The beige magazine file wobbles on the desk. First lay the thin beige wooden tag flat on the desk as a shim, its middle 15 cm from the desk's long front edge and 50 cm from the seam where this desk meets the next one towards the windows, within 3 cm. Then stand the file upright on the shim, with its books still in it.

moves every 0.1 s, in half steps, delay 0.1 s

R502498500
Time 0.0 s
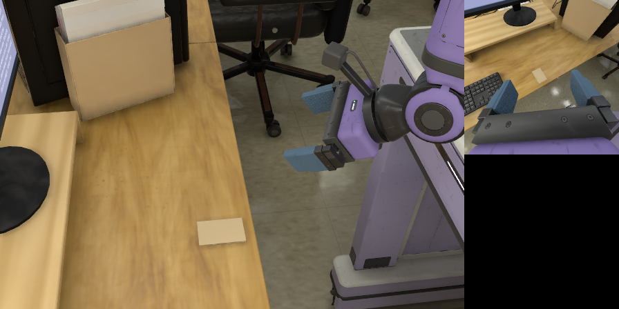C543 R525630404425555537530478593094e576500400

R504506506498510498500
R506518512492524492500
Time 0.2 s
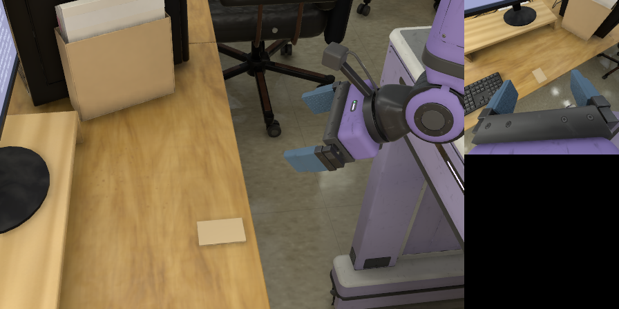C543 R525630404426555538531478593094e576500400

R509534520488542486500
R511546526484560484500
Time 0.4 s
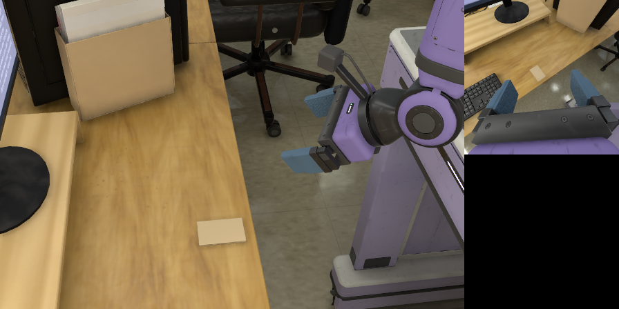C543 R526633405433560544541480589094e574501399

R511552528482568486500
R511554528482572488500
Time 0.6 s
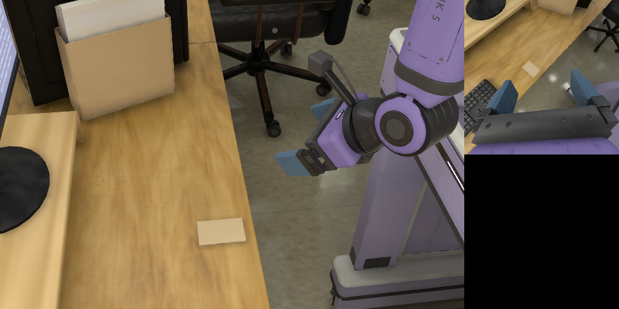C543 R527639408449566555561483578094e570503399

R509552524486572492500
R507550524488574496500
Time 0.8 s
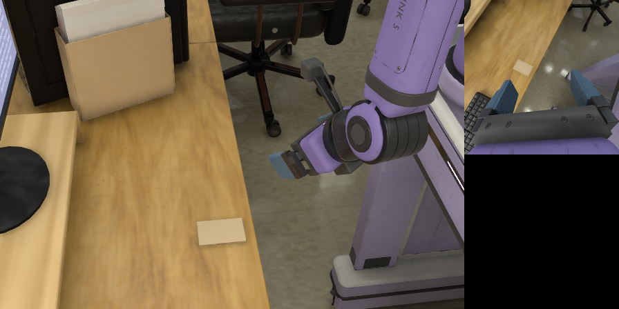C543 R528645411467571562579485559094e563507398

R505548524492574500500
R501548522498576502500
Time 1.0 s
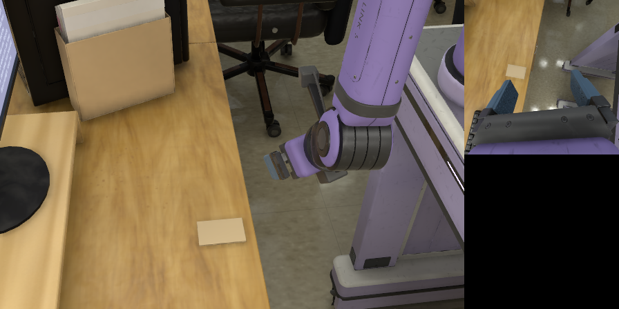C543 R528650413486574566593486535094e556511399

R496546518504576502500
R494544518506576502500
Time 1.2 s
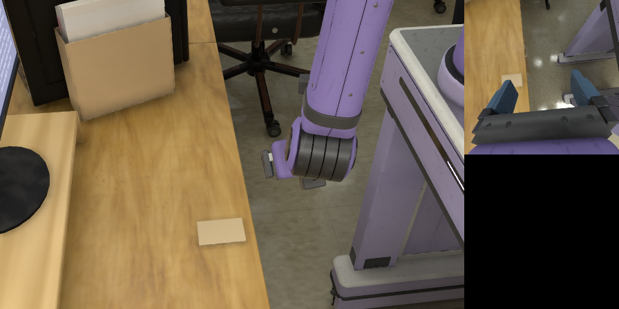C543 R528654415500574567598487515094e548517400

R492540516510572500500
R490538514516572496500
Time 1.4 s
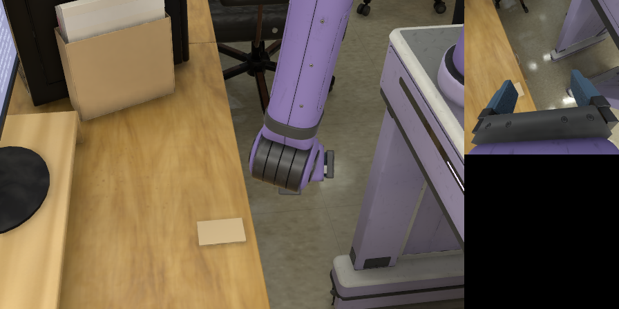C543 R527661417524572565597488478094e540523402

R488538512520572489500
R486536510520570487500
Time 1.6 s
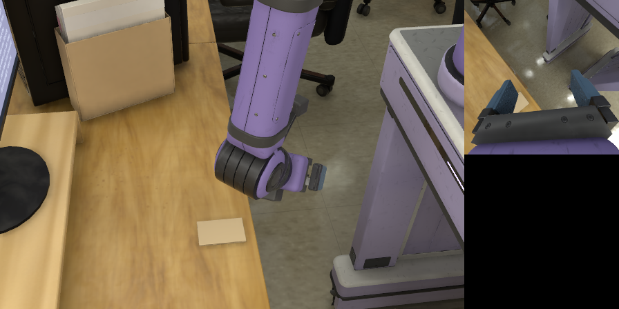C543 R526665419543567561587488452094e532530404

R484534508516572488500
R482534506512572492500
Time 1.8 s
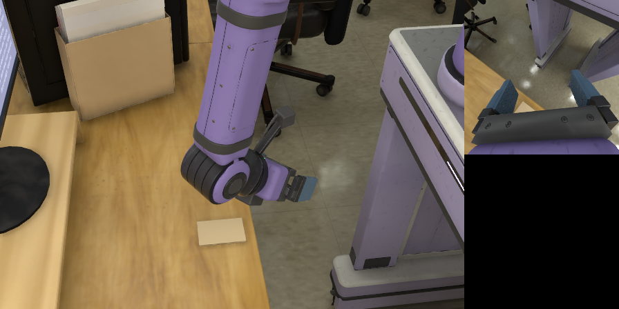C543 R524669419561560551570489430094e524539408

R478536505508574496500
R474536501504576500500
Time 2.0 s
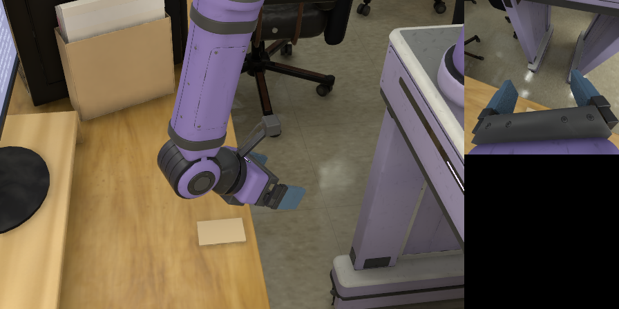C543 R521673420575556535548490413094e518545414

R472534501502576502500
R470532499504576502500
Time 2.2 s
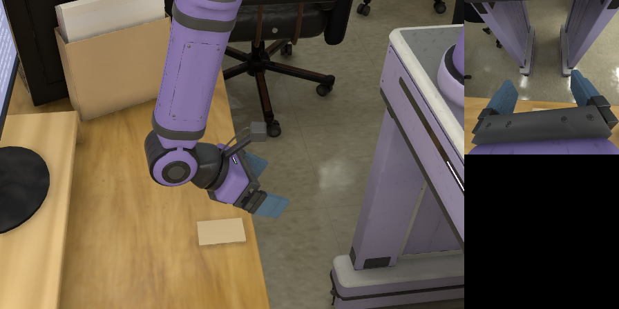C543 R518677420582556512521492402094e512551422

R468530499504576500500
R466530499504576500500
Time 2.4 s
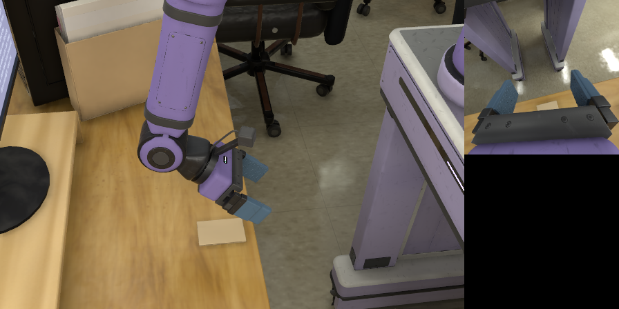C543 R515681420582556489492494401094e509554431

R466528499504574502500
R466526497502576502500
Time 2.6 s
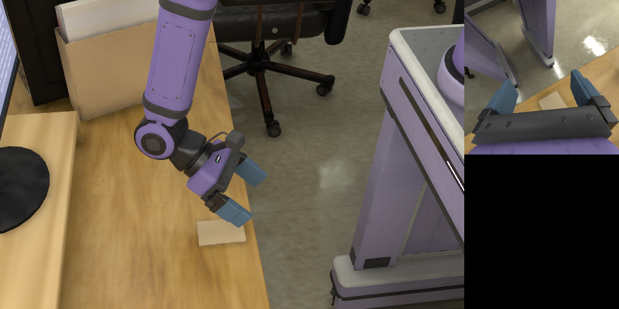C543 R510685419576556467464495407094e506557440

R468524497502576500500
R464524501504578498500
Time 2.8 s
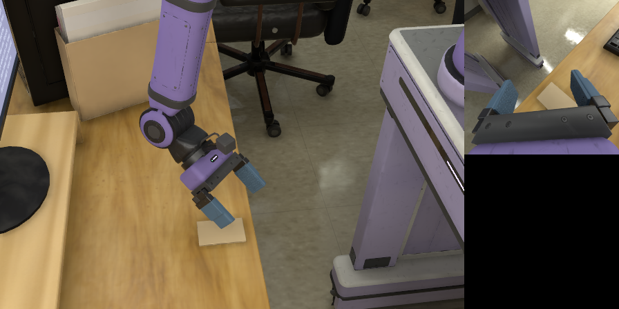C543 R507688419564557448439496421094e505559449

R466522501502574498500
R468520501502572498500
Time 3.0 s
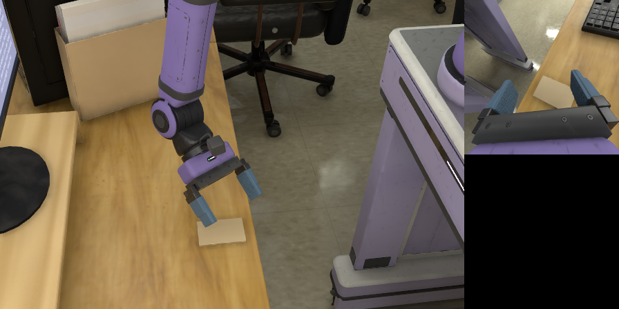C543 R502690419547557432419498442094e504561459

R474516501502562498500
R480512501502550500500
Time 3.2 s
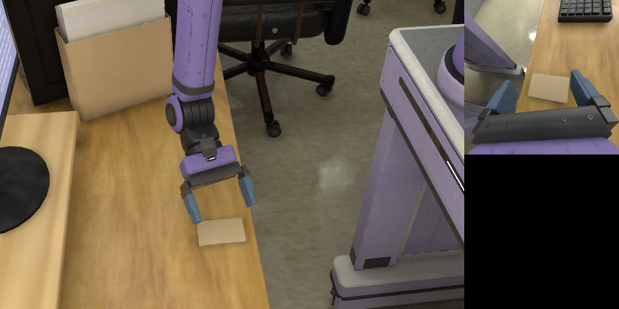C543 R498693419528556423406499465094e505563469

R488506500502534500500
R496502500502518500500
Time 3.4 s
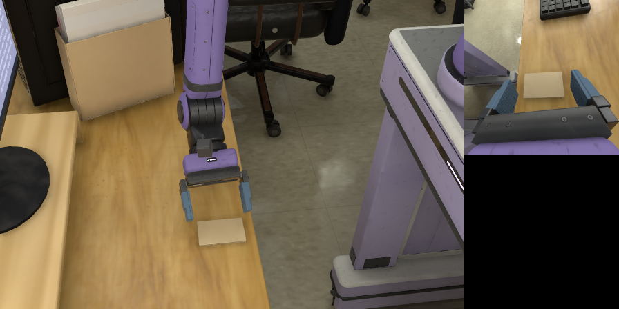C543 R496694420515557419402500482094e505565476

R500500500
R502498498500502500500
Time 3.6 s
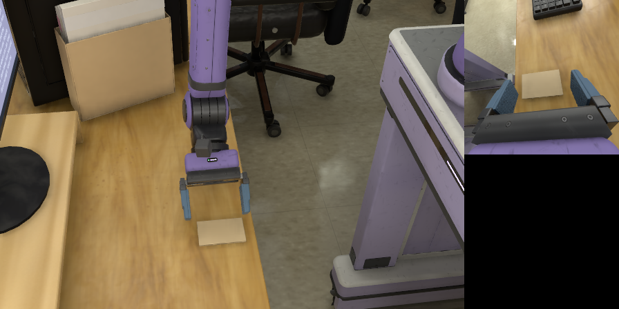C543 R496695420511557419401500486094e506565479

hold
R502498500
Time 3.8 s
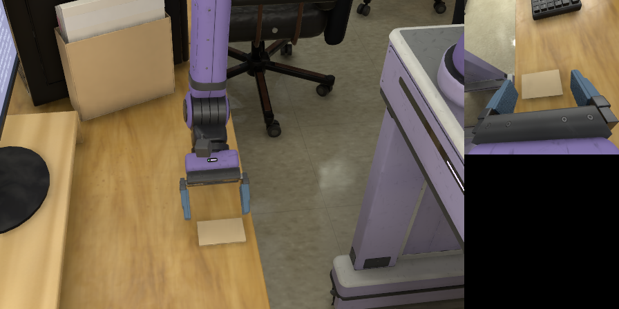C543 R496695420511557419401500487094e506565479

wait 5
R504496498
hold
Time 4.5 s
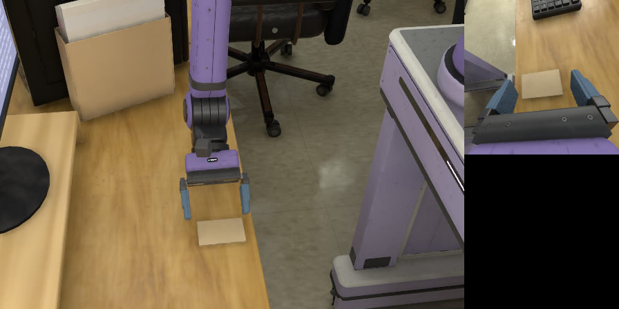C543 R496695420511557419401500487094e506565479

hold
R502500498
R508506490
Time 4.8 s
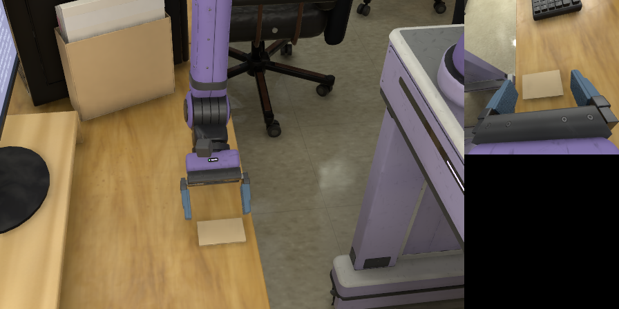C543 R496694420511557419401500487094e506565479

R514510482500502500500
R512512482
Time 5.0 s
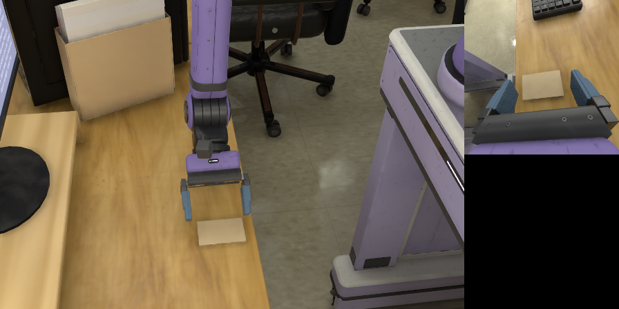C543 R496695419511557419401500487094e506566479

R506514488
R504514490
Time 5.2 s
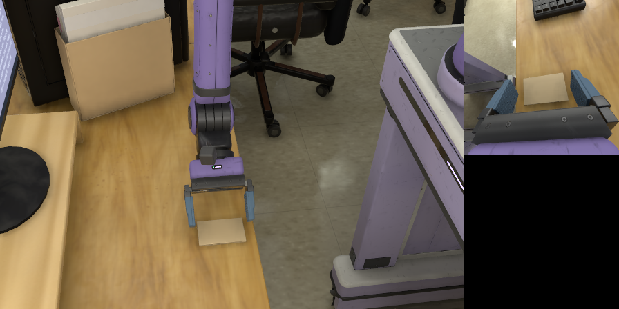C543 R498697417510557419401500488094e505567479

R504512490
R502506494
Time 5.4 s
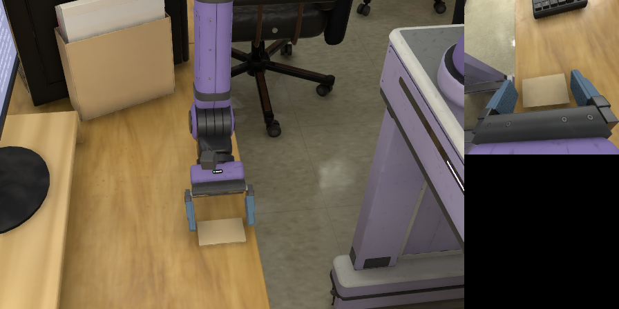C543 R498699416510557419401500488094e505569479

hold
hold
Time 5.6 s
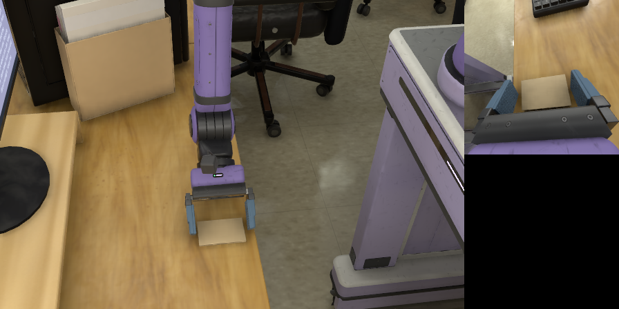C543 R498700415510557419401500488094e505570479

R502498498500500502460
R502498498500500502460
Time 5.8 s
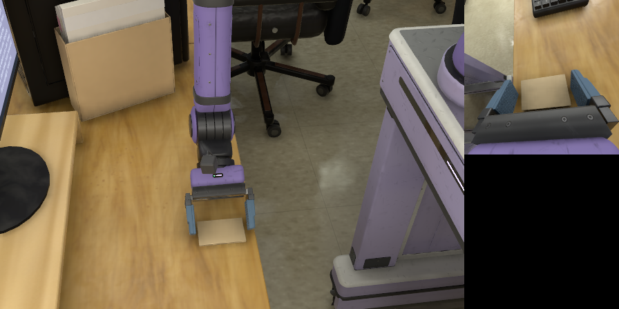C543 R498700415510557419401500488094e505570479

R502498500500500500460
R502498500500500500490
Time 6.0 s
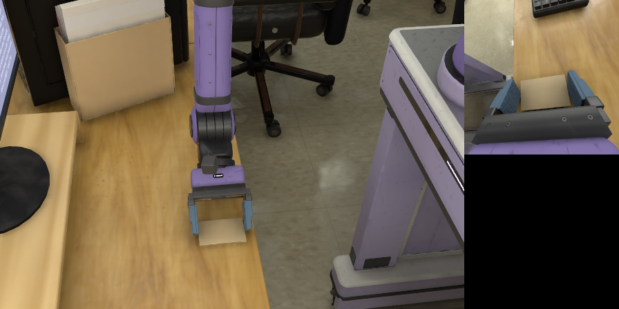C543 R498700415510557419401500488084e505571479

R502498500500500500490
R502498500500500500490
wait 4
R496474504500506500500
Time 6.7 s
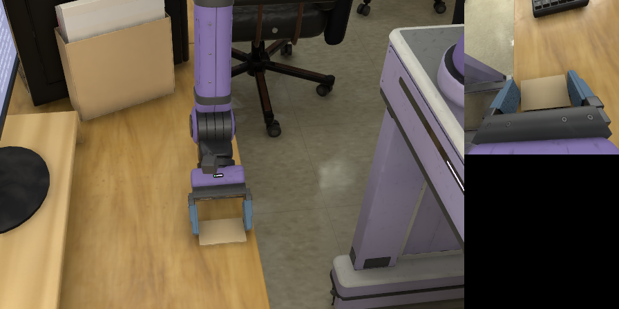C543 R498700415510557419401500488084e505571479

R490452510500512500500
R481456523502518500500
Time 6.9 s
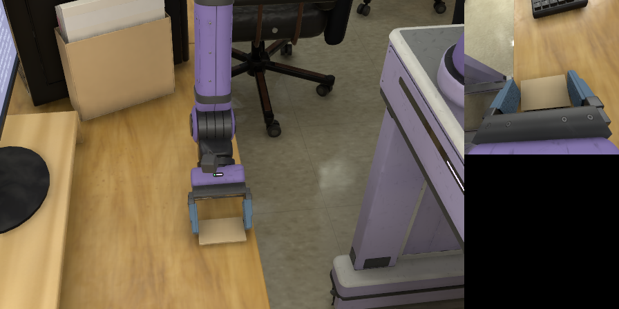C543 R498698415509557418401500489084e505569480

R473472533500526500500
R467486541500534500500e517494550
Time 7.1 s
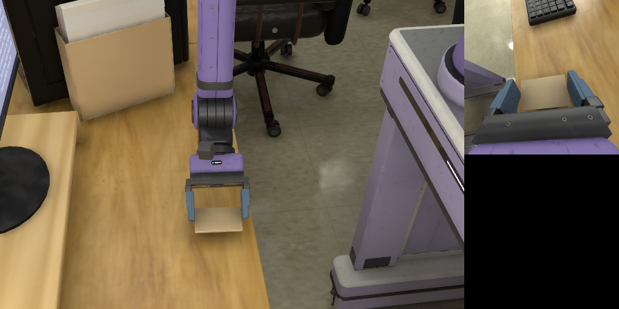C543 R496693418503558418400500496084e507564483

R463494545500538500500
R461498545500538500500
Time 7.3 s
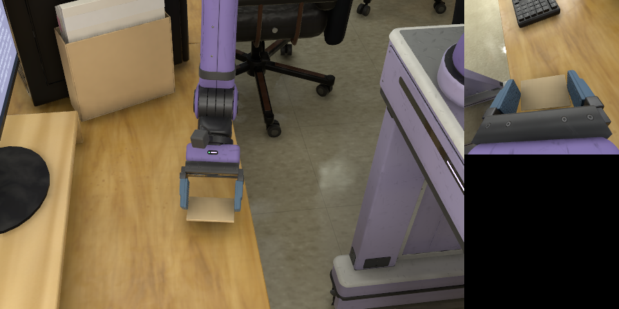C543 R492691422493558419400500509084e509563488

R461500545500536500500
R461498545500536502500
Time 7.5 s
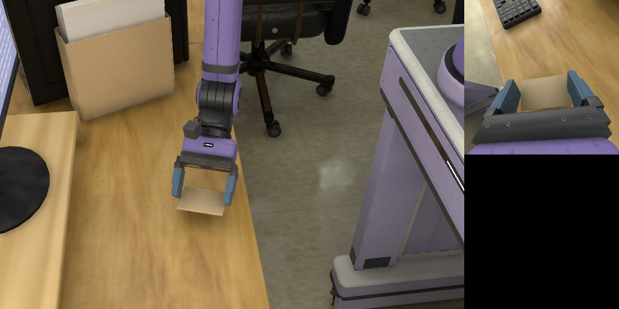C543 R487691427481558421403501523084e511563494

R461498547500538502500
R463500547500538500500
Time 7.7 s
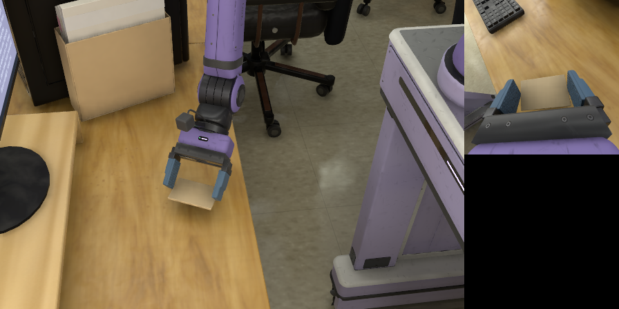C543 R483691432471558424407500536084e513564499

R463500547500538500500
R463498547500538500500
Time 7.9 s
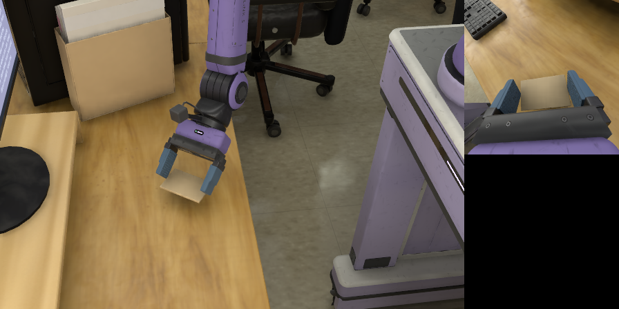C543 R479691438460558429413500549084e515564502

R465502545500536500500
R471520541500528502500
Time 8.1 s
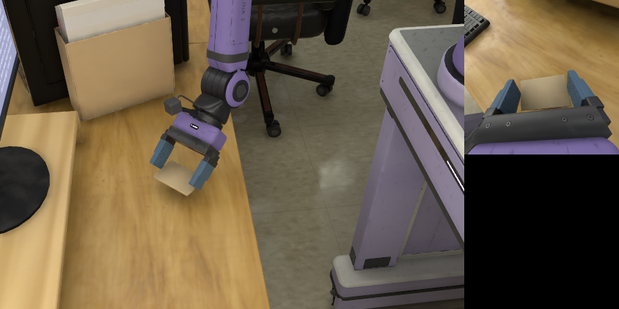C543 R474692443450558435421501561084e515564504

R477536531502520502500
R486534518502512500500
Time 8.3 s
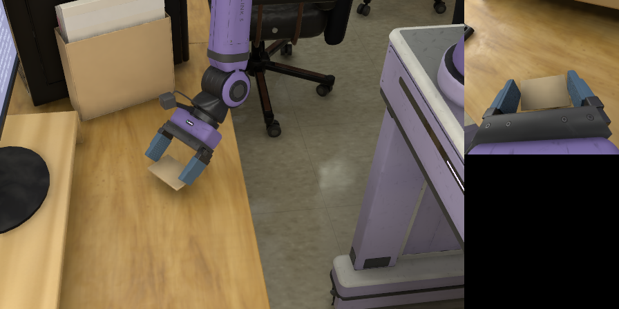C543 R471694448443557441428500570084e515566505

R496524506500504500510
R500510502
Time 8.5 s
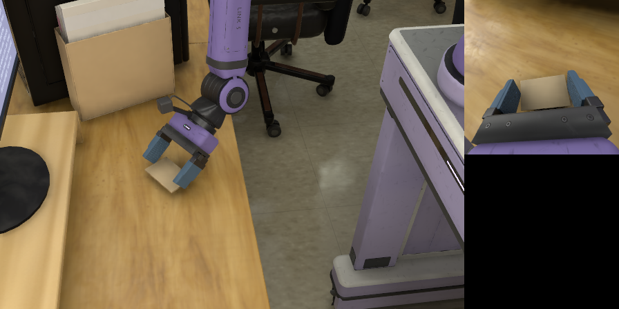C543 R469698450440558444432500573084e514570504

R500502500
hold
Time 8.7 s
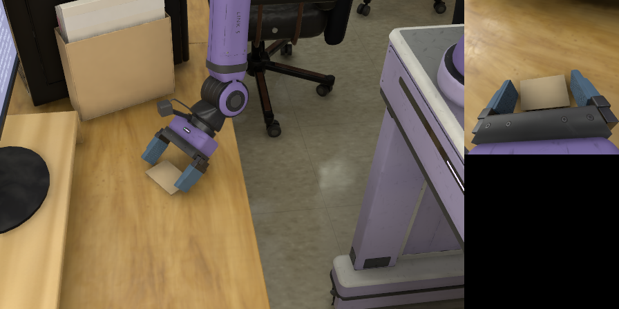C543 R469700451440557444432500573094e514572505

hold
hold
R508478508500502500500
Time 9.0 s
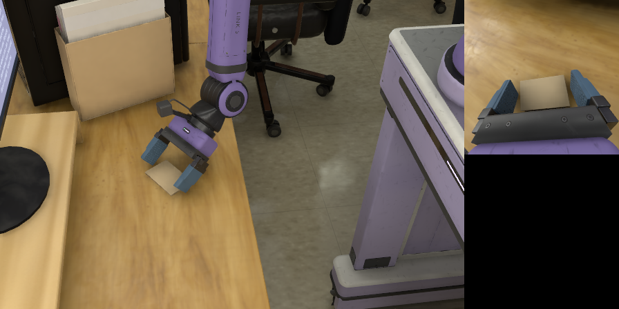C543 R468700451440557444432500573094e514572505

R517462522500504500500
R525464549500508502500
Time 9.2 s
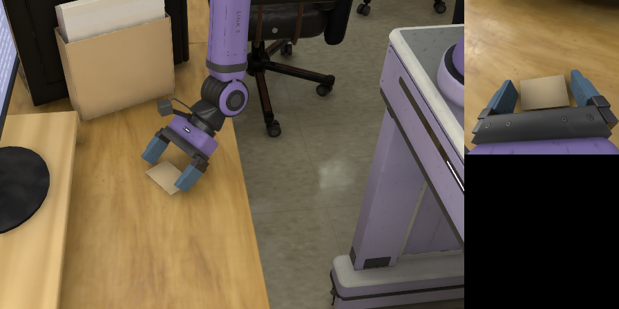C543 R469698451440557445433500574094e514570505

R534476577498514504500
R536486595496520504500e544492567
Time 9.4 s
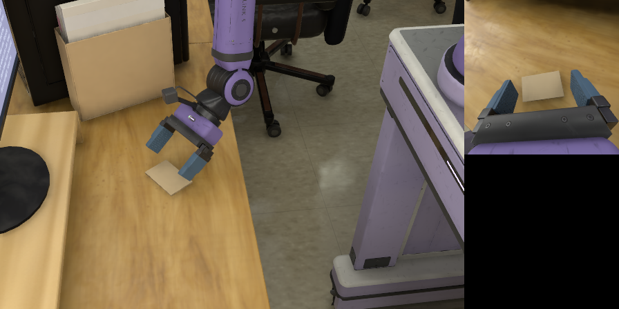C543 R472694456438557446435500576094e517566508

R537490601496520504500e548498571
R539492603496520504500e548498565
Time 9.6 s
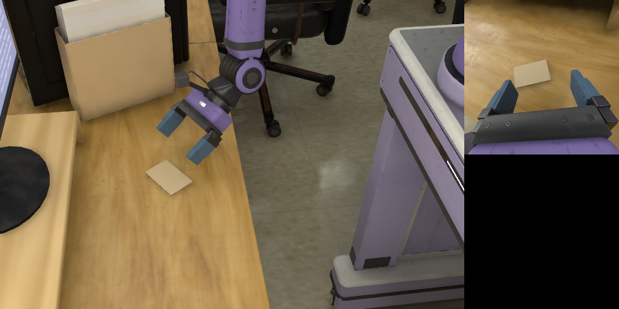C543 R476693467433555451441500580094e522565515

R537492603498522504500e550498561
R535492607498524506500
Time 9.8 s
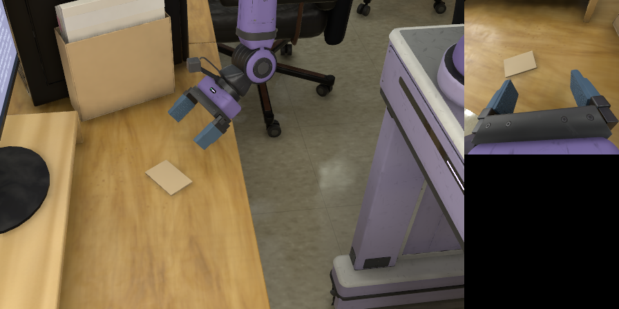C543 R480692478429554455447500585094e527564522

R531490607498524506500
R527492607498524506500
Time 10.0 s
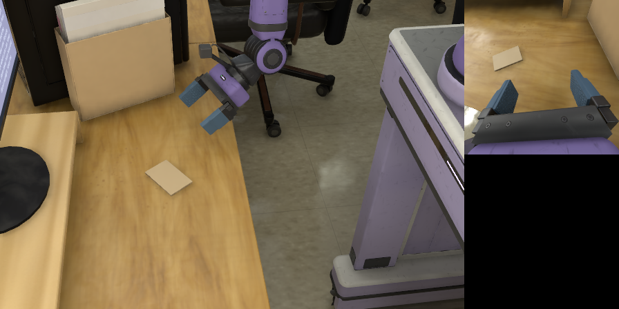C543 R484691490424552461455500589094e533564529

R523492609498524506500
R515492612498526506500
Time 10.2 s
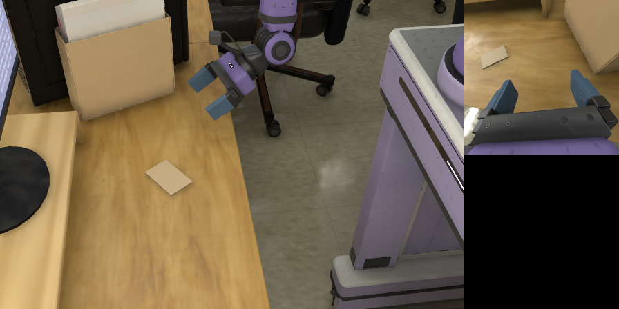C543 R486691502420550468463500593094e538564534

R503490608498526506500e545502539
R490492594498524506500
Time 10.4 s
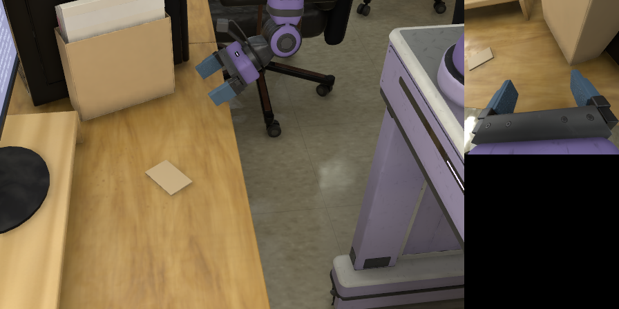C543 R488690514416548475472500596094e543564539

R484494580498522506500
R481494556500518504500
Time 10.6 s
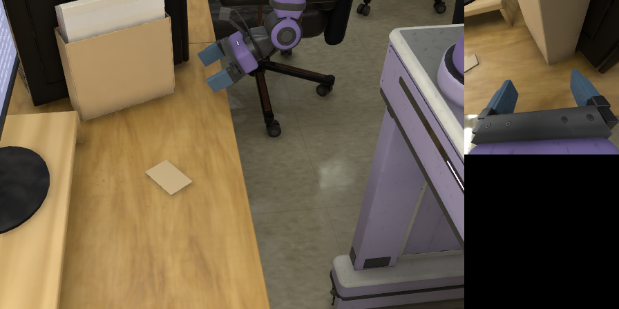C543 R487689525413546483481500598094e547564542

R483494538500514502500
R489496522500508502500
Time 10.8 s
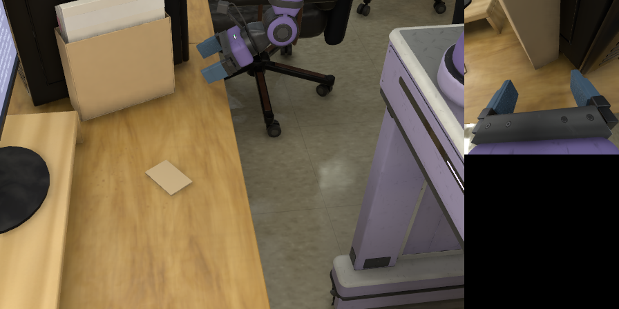C543 R485689532411545489488500599094e549565543

R496498510
hold
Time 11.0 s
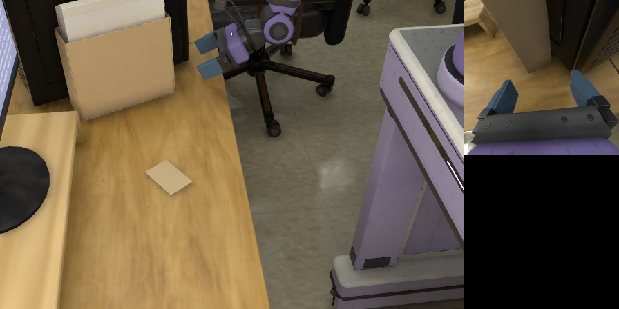C543 R484689535411544492491501600094e549565544

R502496500502502500500
hold
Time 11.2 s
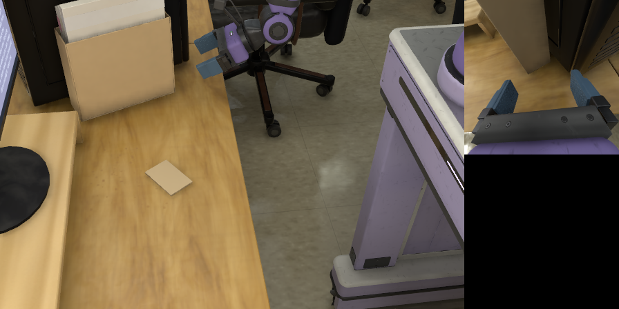C543 R483689536411544492491501600094e549565544

hold
hold
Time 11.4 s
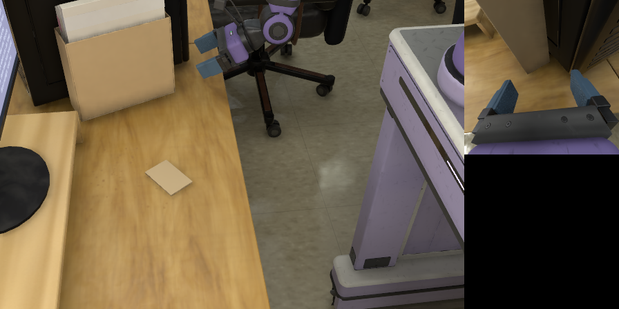C543 R483689536411544493492500600094e549565544

R486498492
R468498485
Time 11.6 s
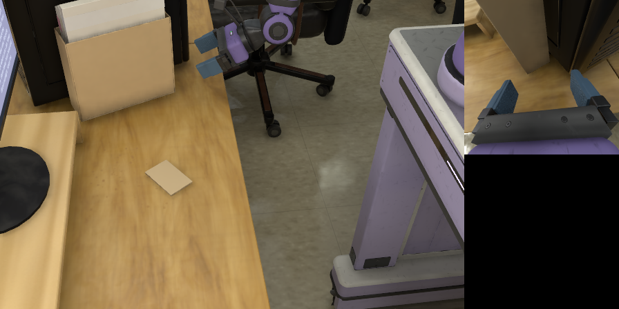C543 R483689536411544493492500600094e549565544

R451496477500502500500
R445496475
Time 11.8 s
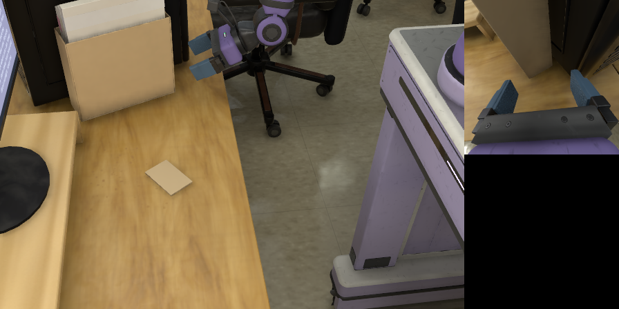C543 R480689534411544493492500600094e547565542

R447498477500502500500
R456496483
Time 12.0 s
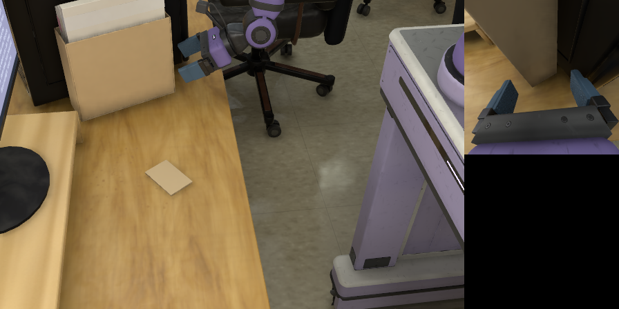C543 R472689531411544494493500600094e543566539

R464496487e486508490
R470496493
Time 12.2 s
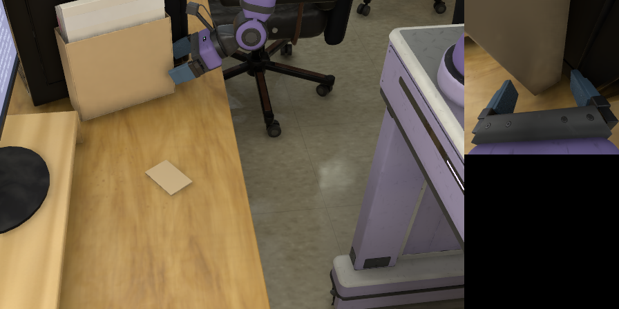C543 R467689530410544494493500600094e540567537

R476496493
R482496490
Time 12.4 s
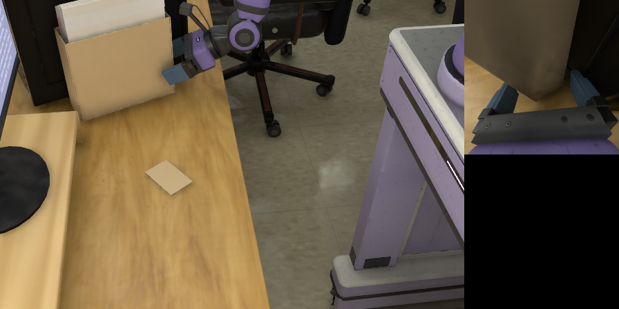C543 R464689529411544494494500600093e539567537

R482498490
R486498488
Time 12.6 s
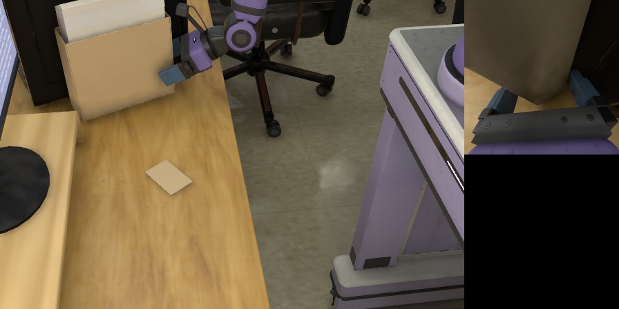C543 R463689528410544495494500600094e538567536

R498498486500488500500
R512498484500478500500
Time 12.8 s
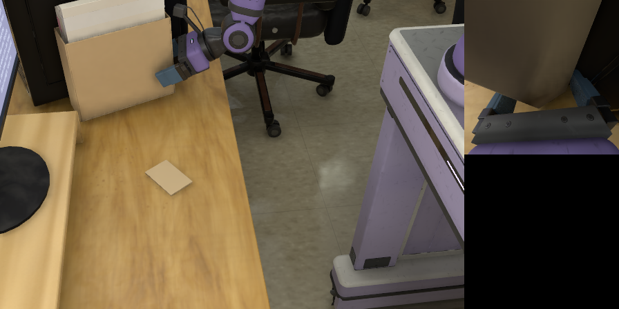C543 R461689527410544494493500600094e537568535

R521498479500474500500
R523498475500474498500
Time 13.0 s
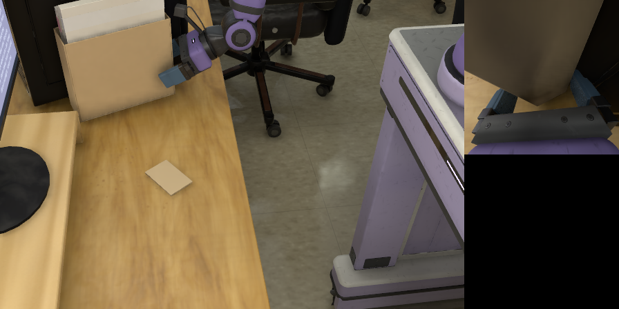C543 R463689526411544486484500599094e538568536

R512498486500474498500
R498498498500476500500
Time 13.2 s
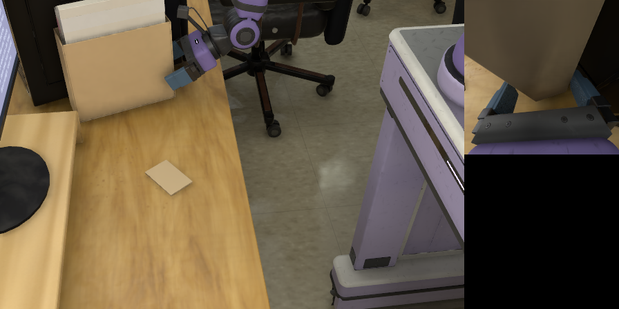C543 R465689523414545477475500597094e539567537

R494496502500482500500
R494496498500486500500
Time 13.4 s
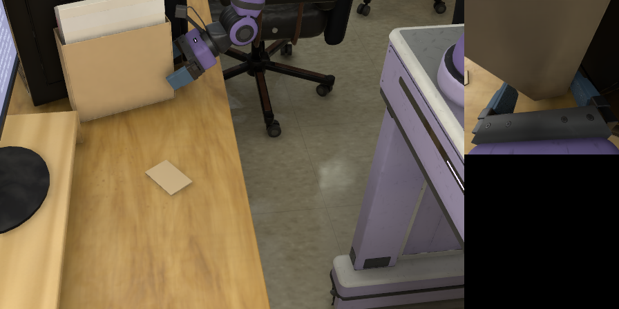C543 R464689523415545471468500595094e540568538

R496498498
hold
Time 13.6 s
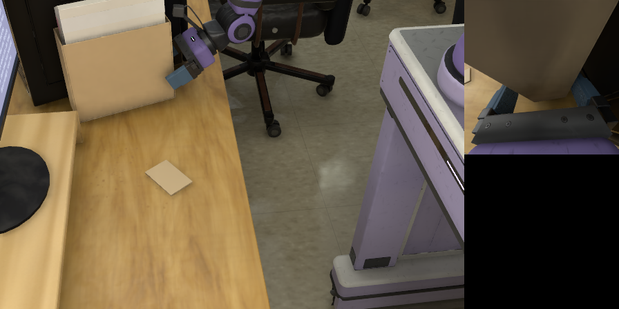C543 R463689523417545466462500593094e540568537

hold
R502496500500500500460
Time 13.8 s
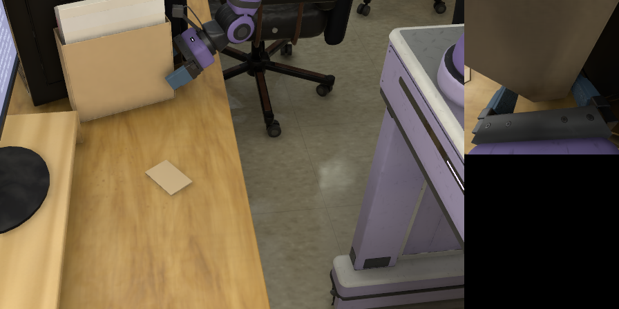C543 R463689523417545466462500593094e540569537

R502496498500500500460
R502496498500500500460
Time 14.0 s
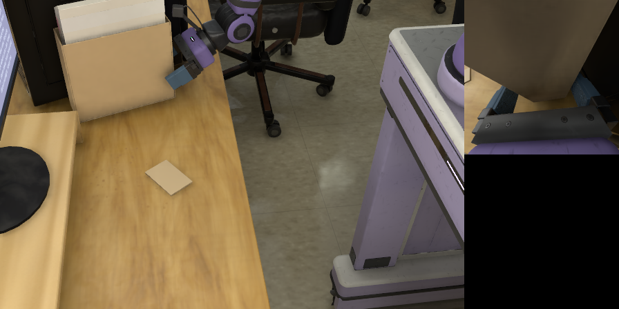C543 R463689523417545466462500593085e540569537

R502496496500500500460
R502496498500500500490
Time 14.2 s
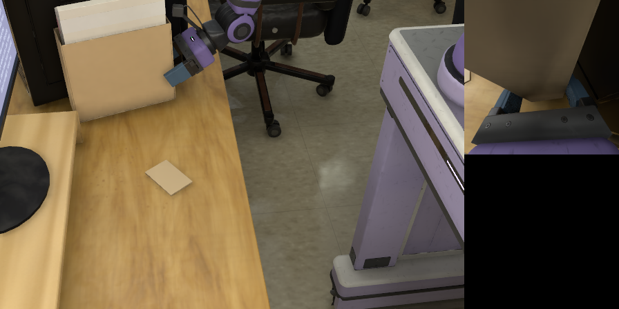C543 R463689524417545466462500593073e540569537

R502496498500500500490
R502496498500500500490
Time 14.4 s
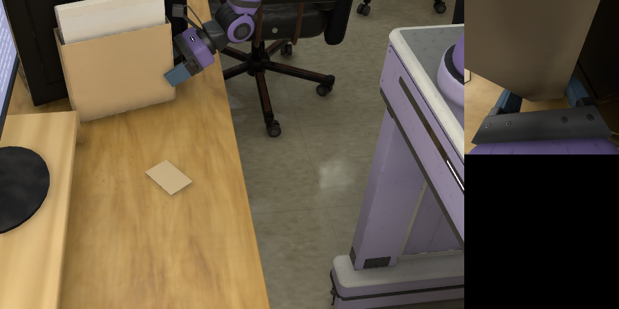C543 R463689524417545466462500593073e540569537

hold
hold
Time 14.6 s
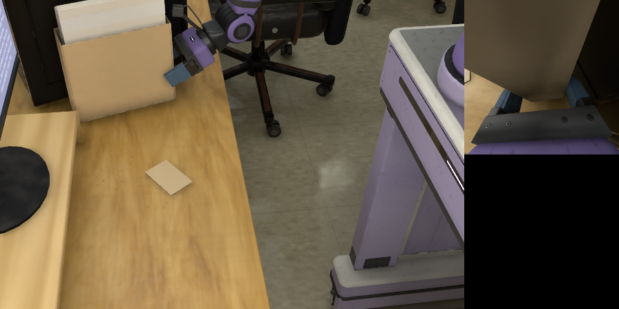C543 R463689524417545466462500593073e540569537

hold
hold
R510488484502500496500
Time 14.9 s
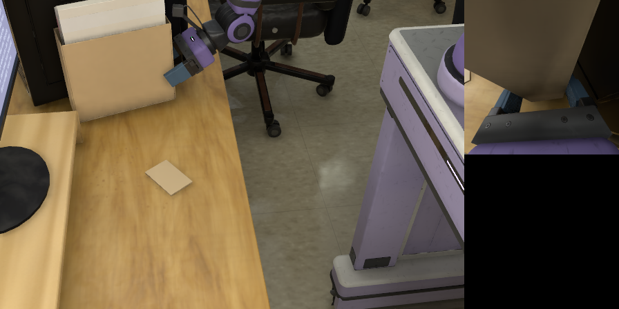C543 R463689524417545466462500593073e540569537

R519478469504502492500
R527468459504500490500
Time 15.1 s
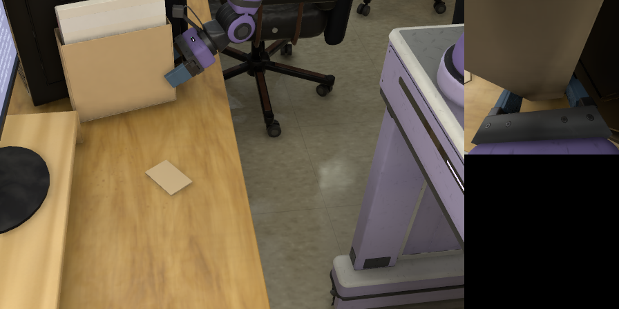C543 R464688522418548468464500593073e539567537

R531466453504496490500
R539466441504494492500
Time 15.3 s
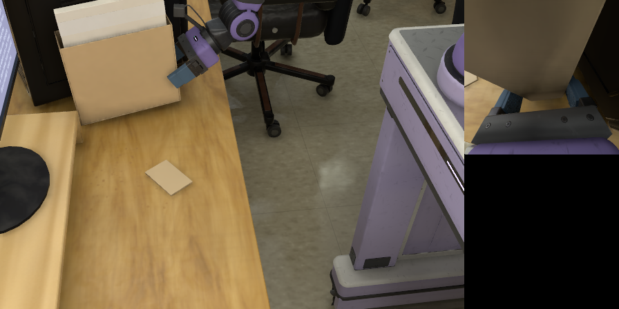C543 R467686518420552471466500594073e539562534

R544470429502494494500
R542480421
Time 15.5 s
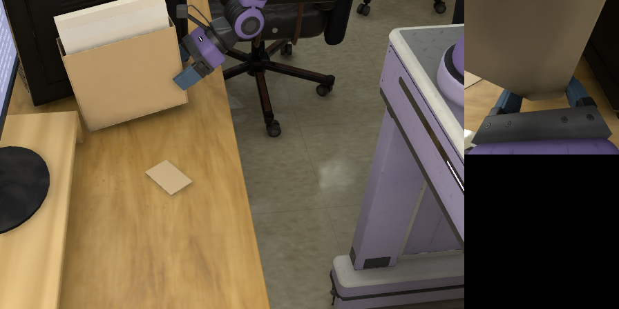C543 R471683511422556472466500594073e538556530

R538488419e486494482
R534490419498494504500e484502482
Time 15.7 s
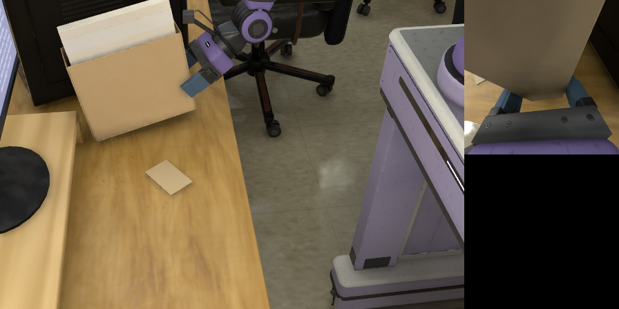C543 R476682503423557472465500594073e536552527

R530492423e481502480
R524492435e484504482
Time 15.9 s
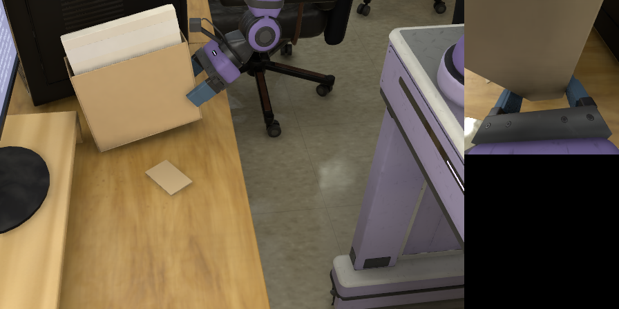C543 R479682494423557472465500594073e534552524

R517492458
R511492478
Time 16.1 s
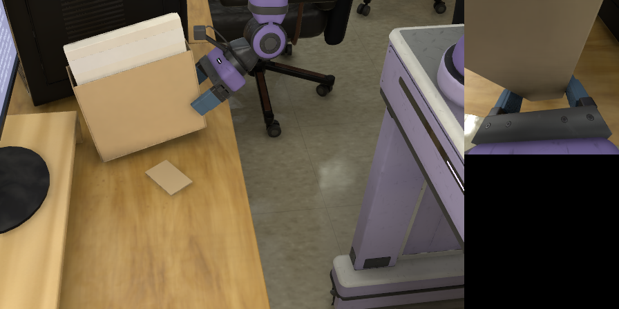C543 R481682488423557471464500593073e532552521

R506494490
hold
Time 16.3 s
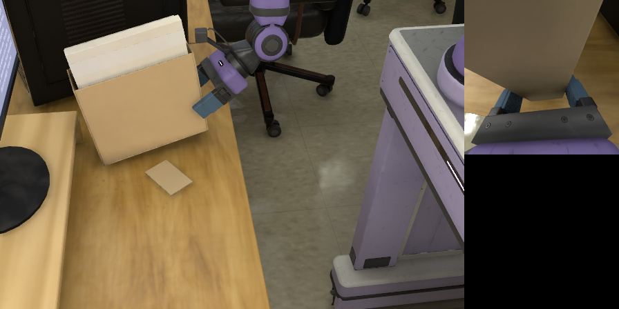C543 R482682487423557471464500593073e531552520

hold
R508494482498494502500
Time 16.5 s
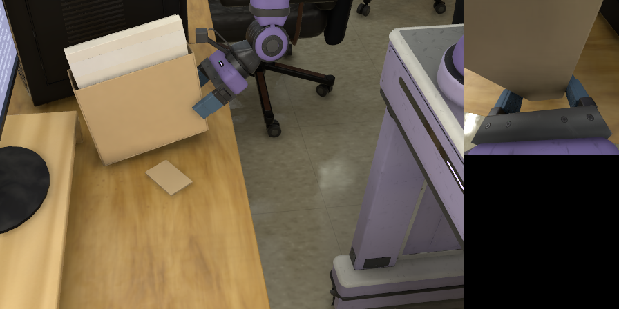C543 R482682487423557471464500593073e531552520

R513494464
R521494443
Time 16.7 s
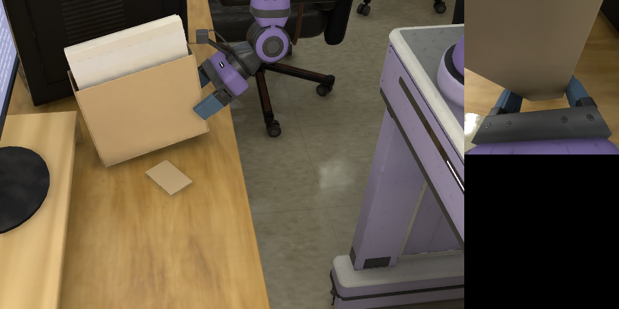C543 R482682485423557471464500593073e531552520

R526492433500492500500
R528492429500490500500
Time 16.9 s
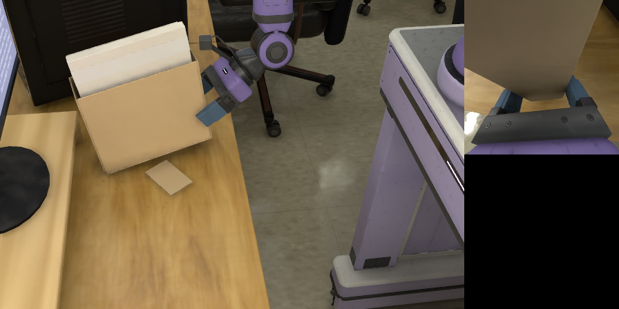C543 R484682479423557471464500593073e528552517

R528494431e481512480
R526496439498492502500e484516486
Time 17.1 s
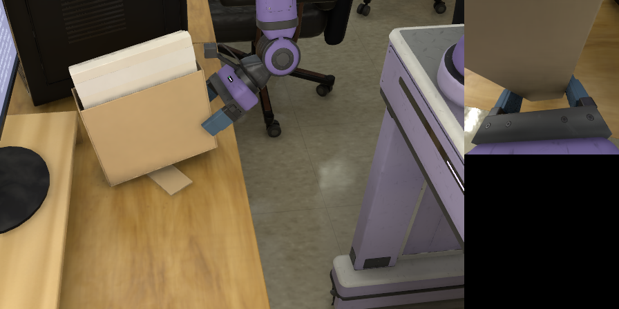C543 R487682472424557469462500593073e525552513

R525496447498492502500
R521500463498494504500
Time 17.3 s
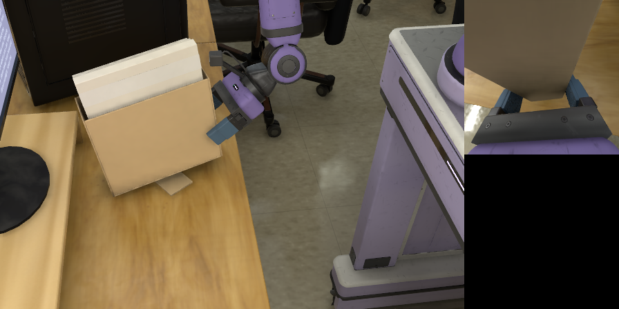C543 R489682466424556468461500592073e524554511

R516506482496496508500
R512510494494494510500
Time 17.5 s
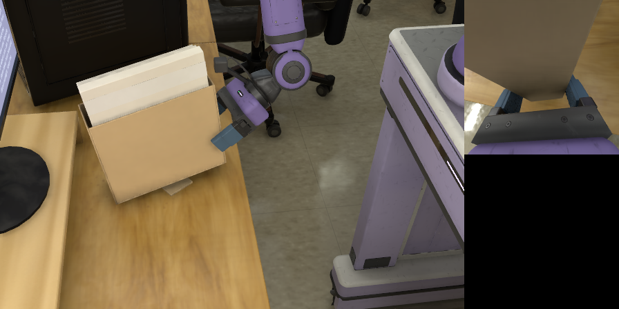C543 R491683462423555467461500592073e522556510

R512512498494494512500
R512512500494496512500
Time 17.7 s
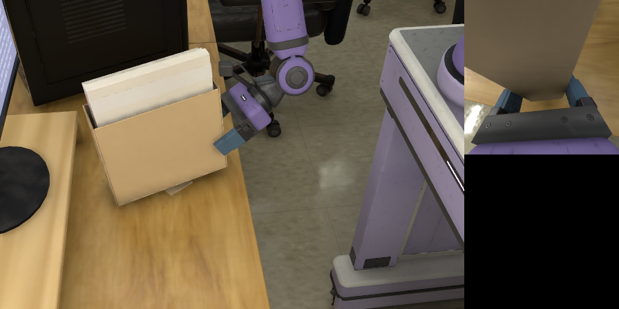C543 R492685462422551465459500591073e521560512

R510514502494500512521
R508508500
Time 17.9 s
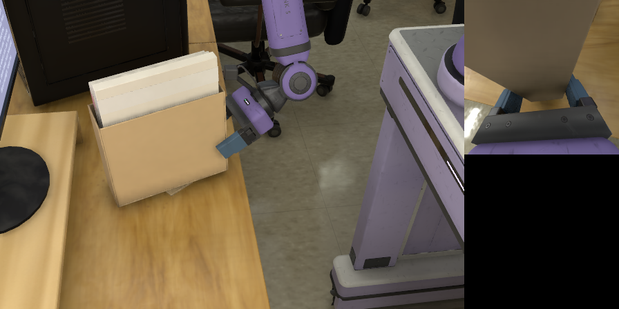C543 R493687462419547464459499591074e521565514

R504502500
hold
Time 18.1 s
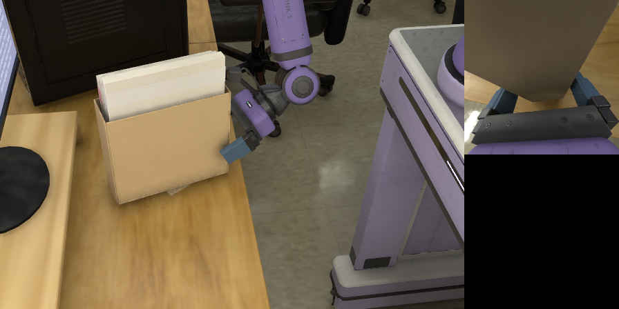C543 R493687462418545464459500591094e521568515

hold
hold
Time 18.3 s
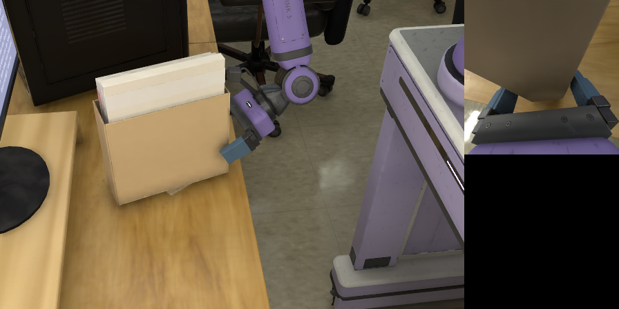C543 R493688462419545464459500591094e521568515

R506498500
R522498507
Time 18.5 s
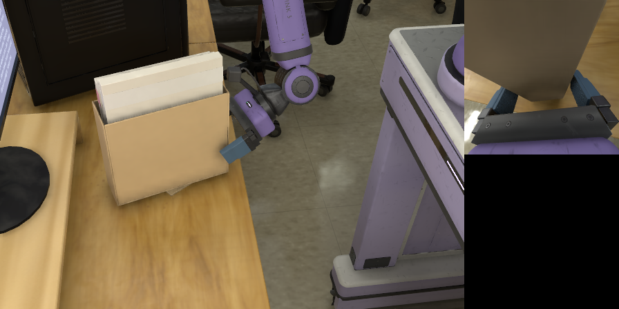C543 R493688462419545463459500591094e521568516

R538498519
R545498533500498500500
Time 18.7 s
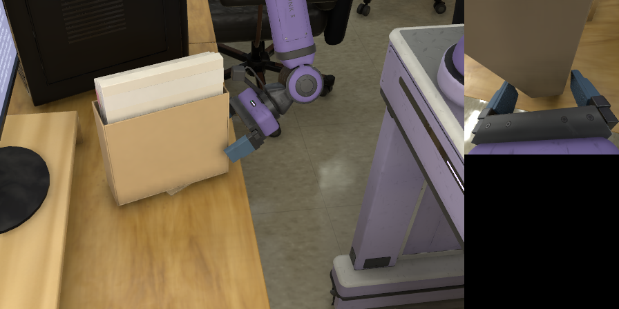C543 R496687464419545464459500591094e521568516

R543496545502498498500
R528490565504496494500e537466535
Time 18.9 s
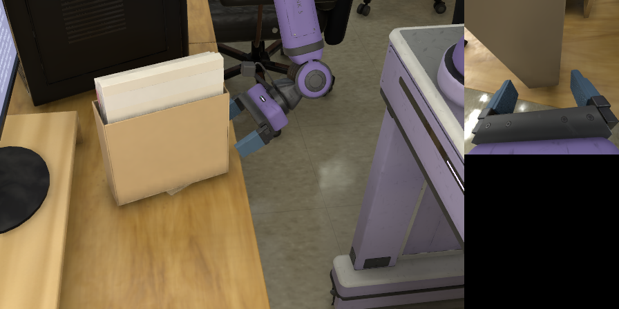C543 R501687468419546463458500591094e524569520

R512484586504492490500
R502482594506492490500
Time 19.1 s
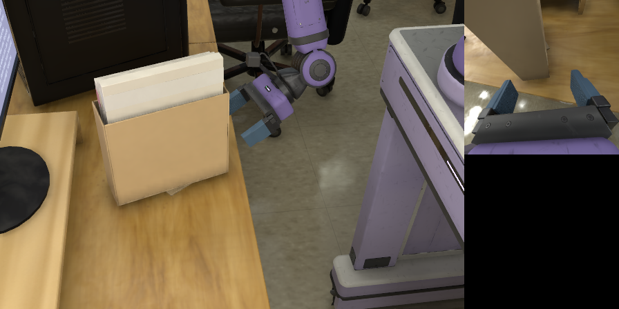C543 R504686476421548462457500590094e527565523

R502484590506492490500
R502488568504494492500
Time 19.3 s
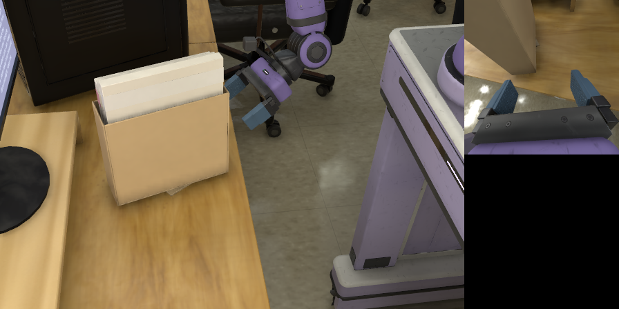C543 R504685486424552461454500589094e533558526

R503492546504496494500
R503494522
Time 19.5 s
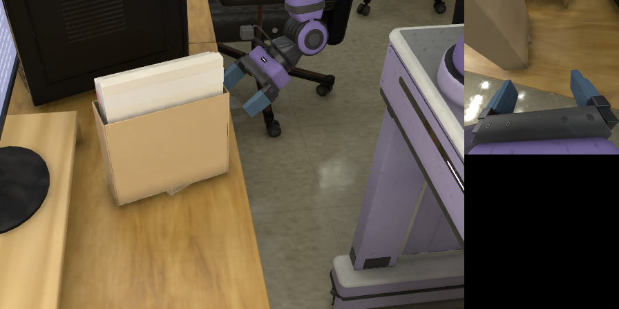C543 R504684493427555460452500588094e536554527

R502496510
R500496502
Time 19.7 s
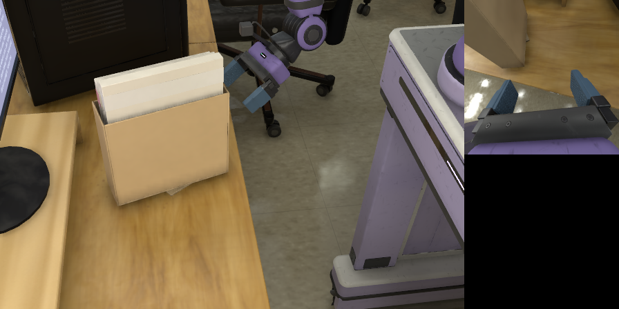C543 R504683495427556460451500587094e537553528

hold
R502498500
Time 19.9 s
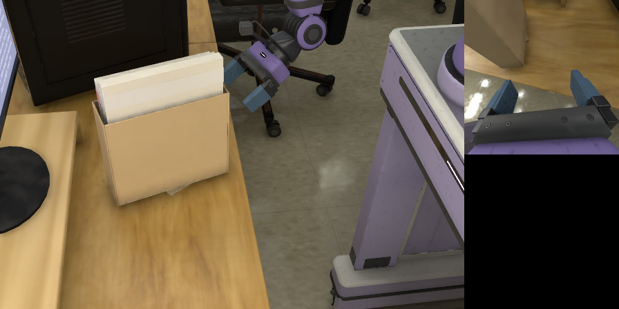C543 R504683495427556460452500587094e537552528

hold
hold
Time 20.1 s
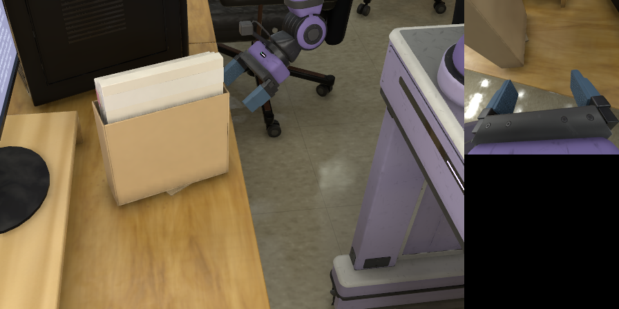C543 R504683496427556460452500587094e537552528

hold
hold
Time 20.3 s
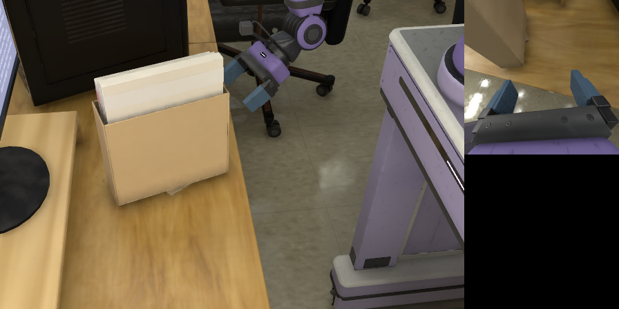C543 R504683496427556460452500587094e537552528

hold
hold
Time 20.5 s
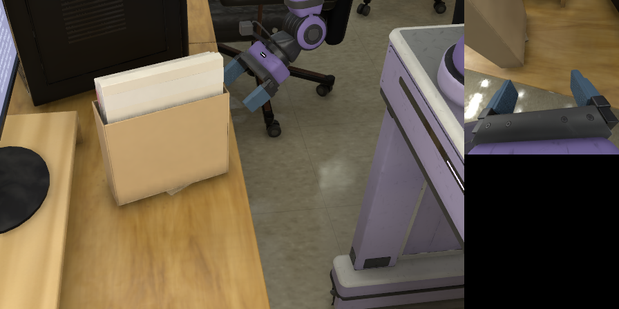C543 R504683496427556460452500587094e537552528

done
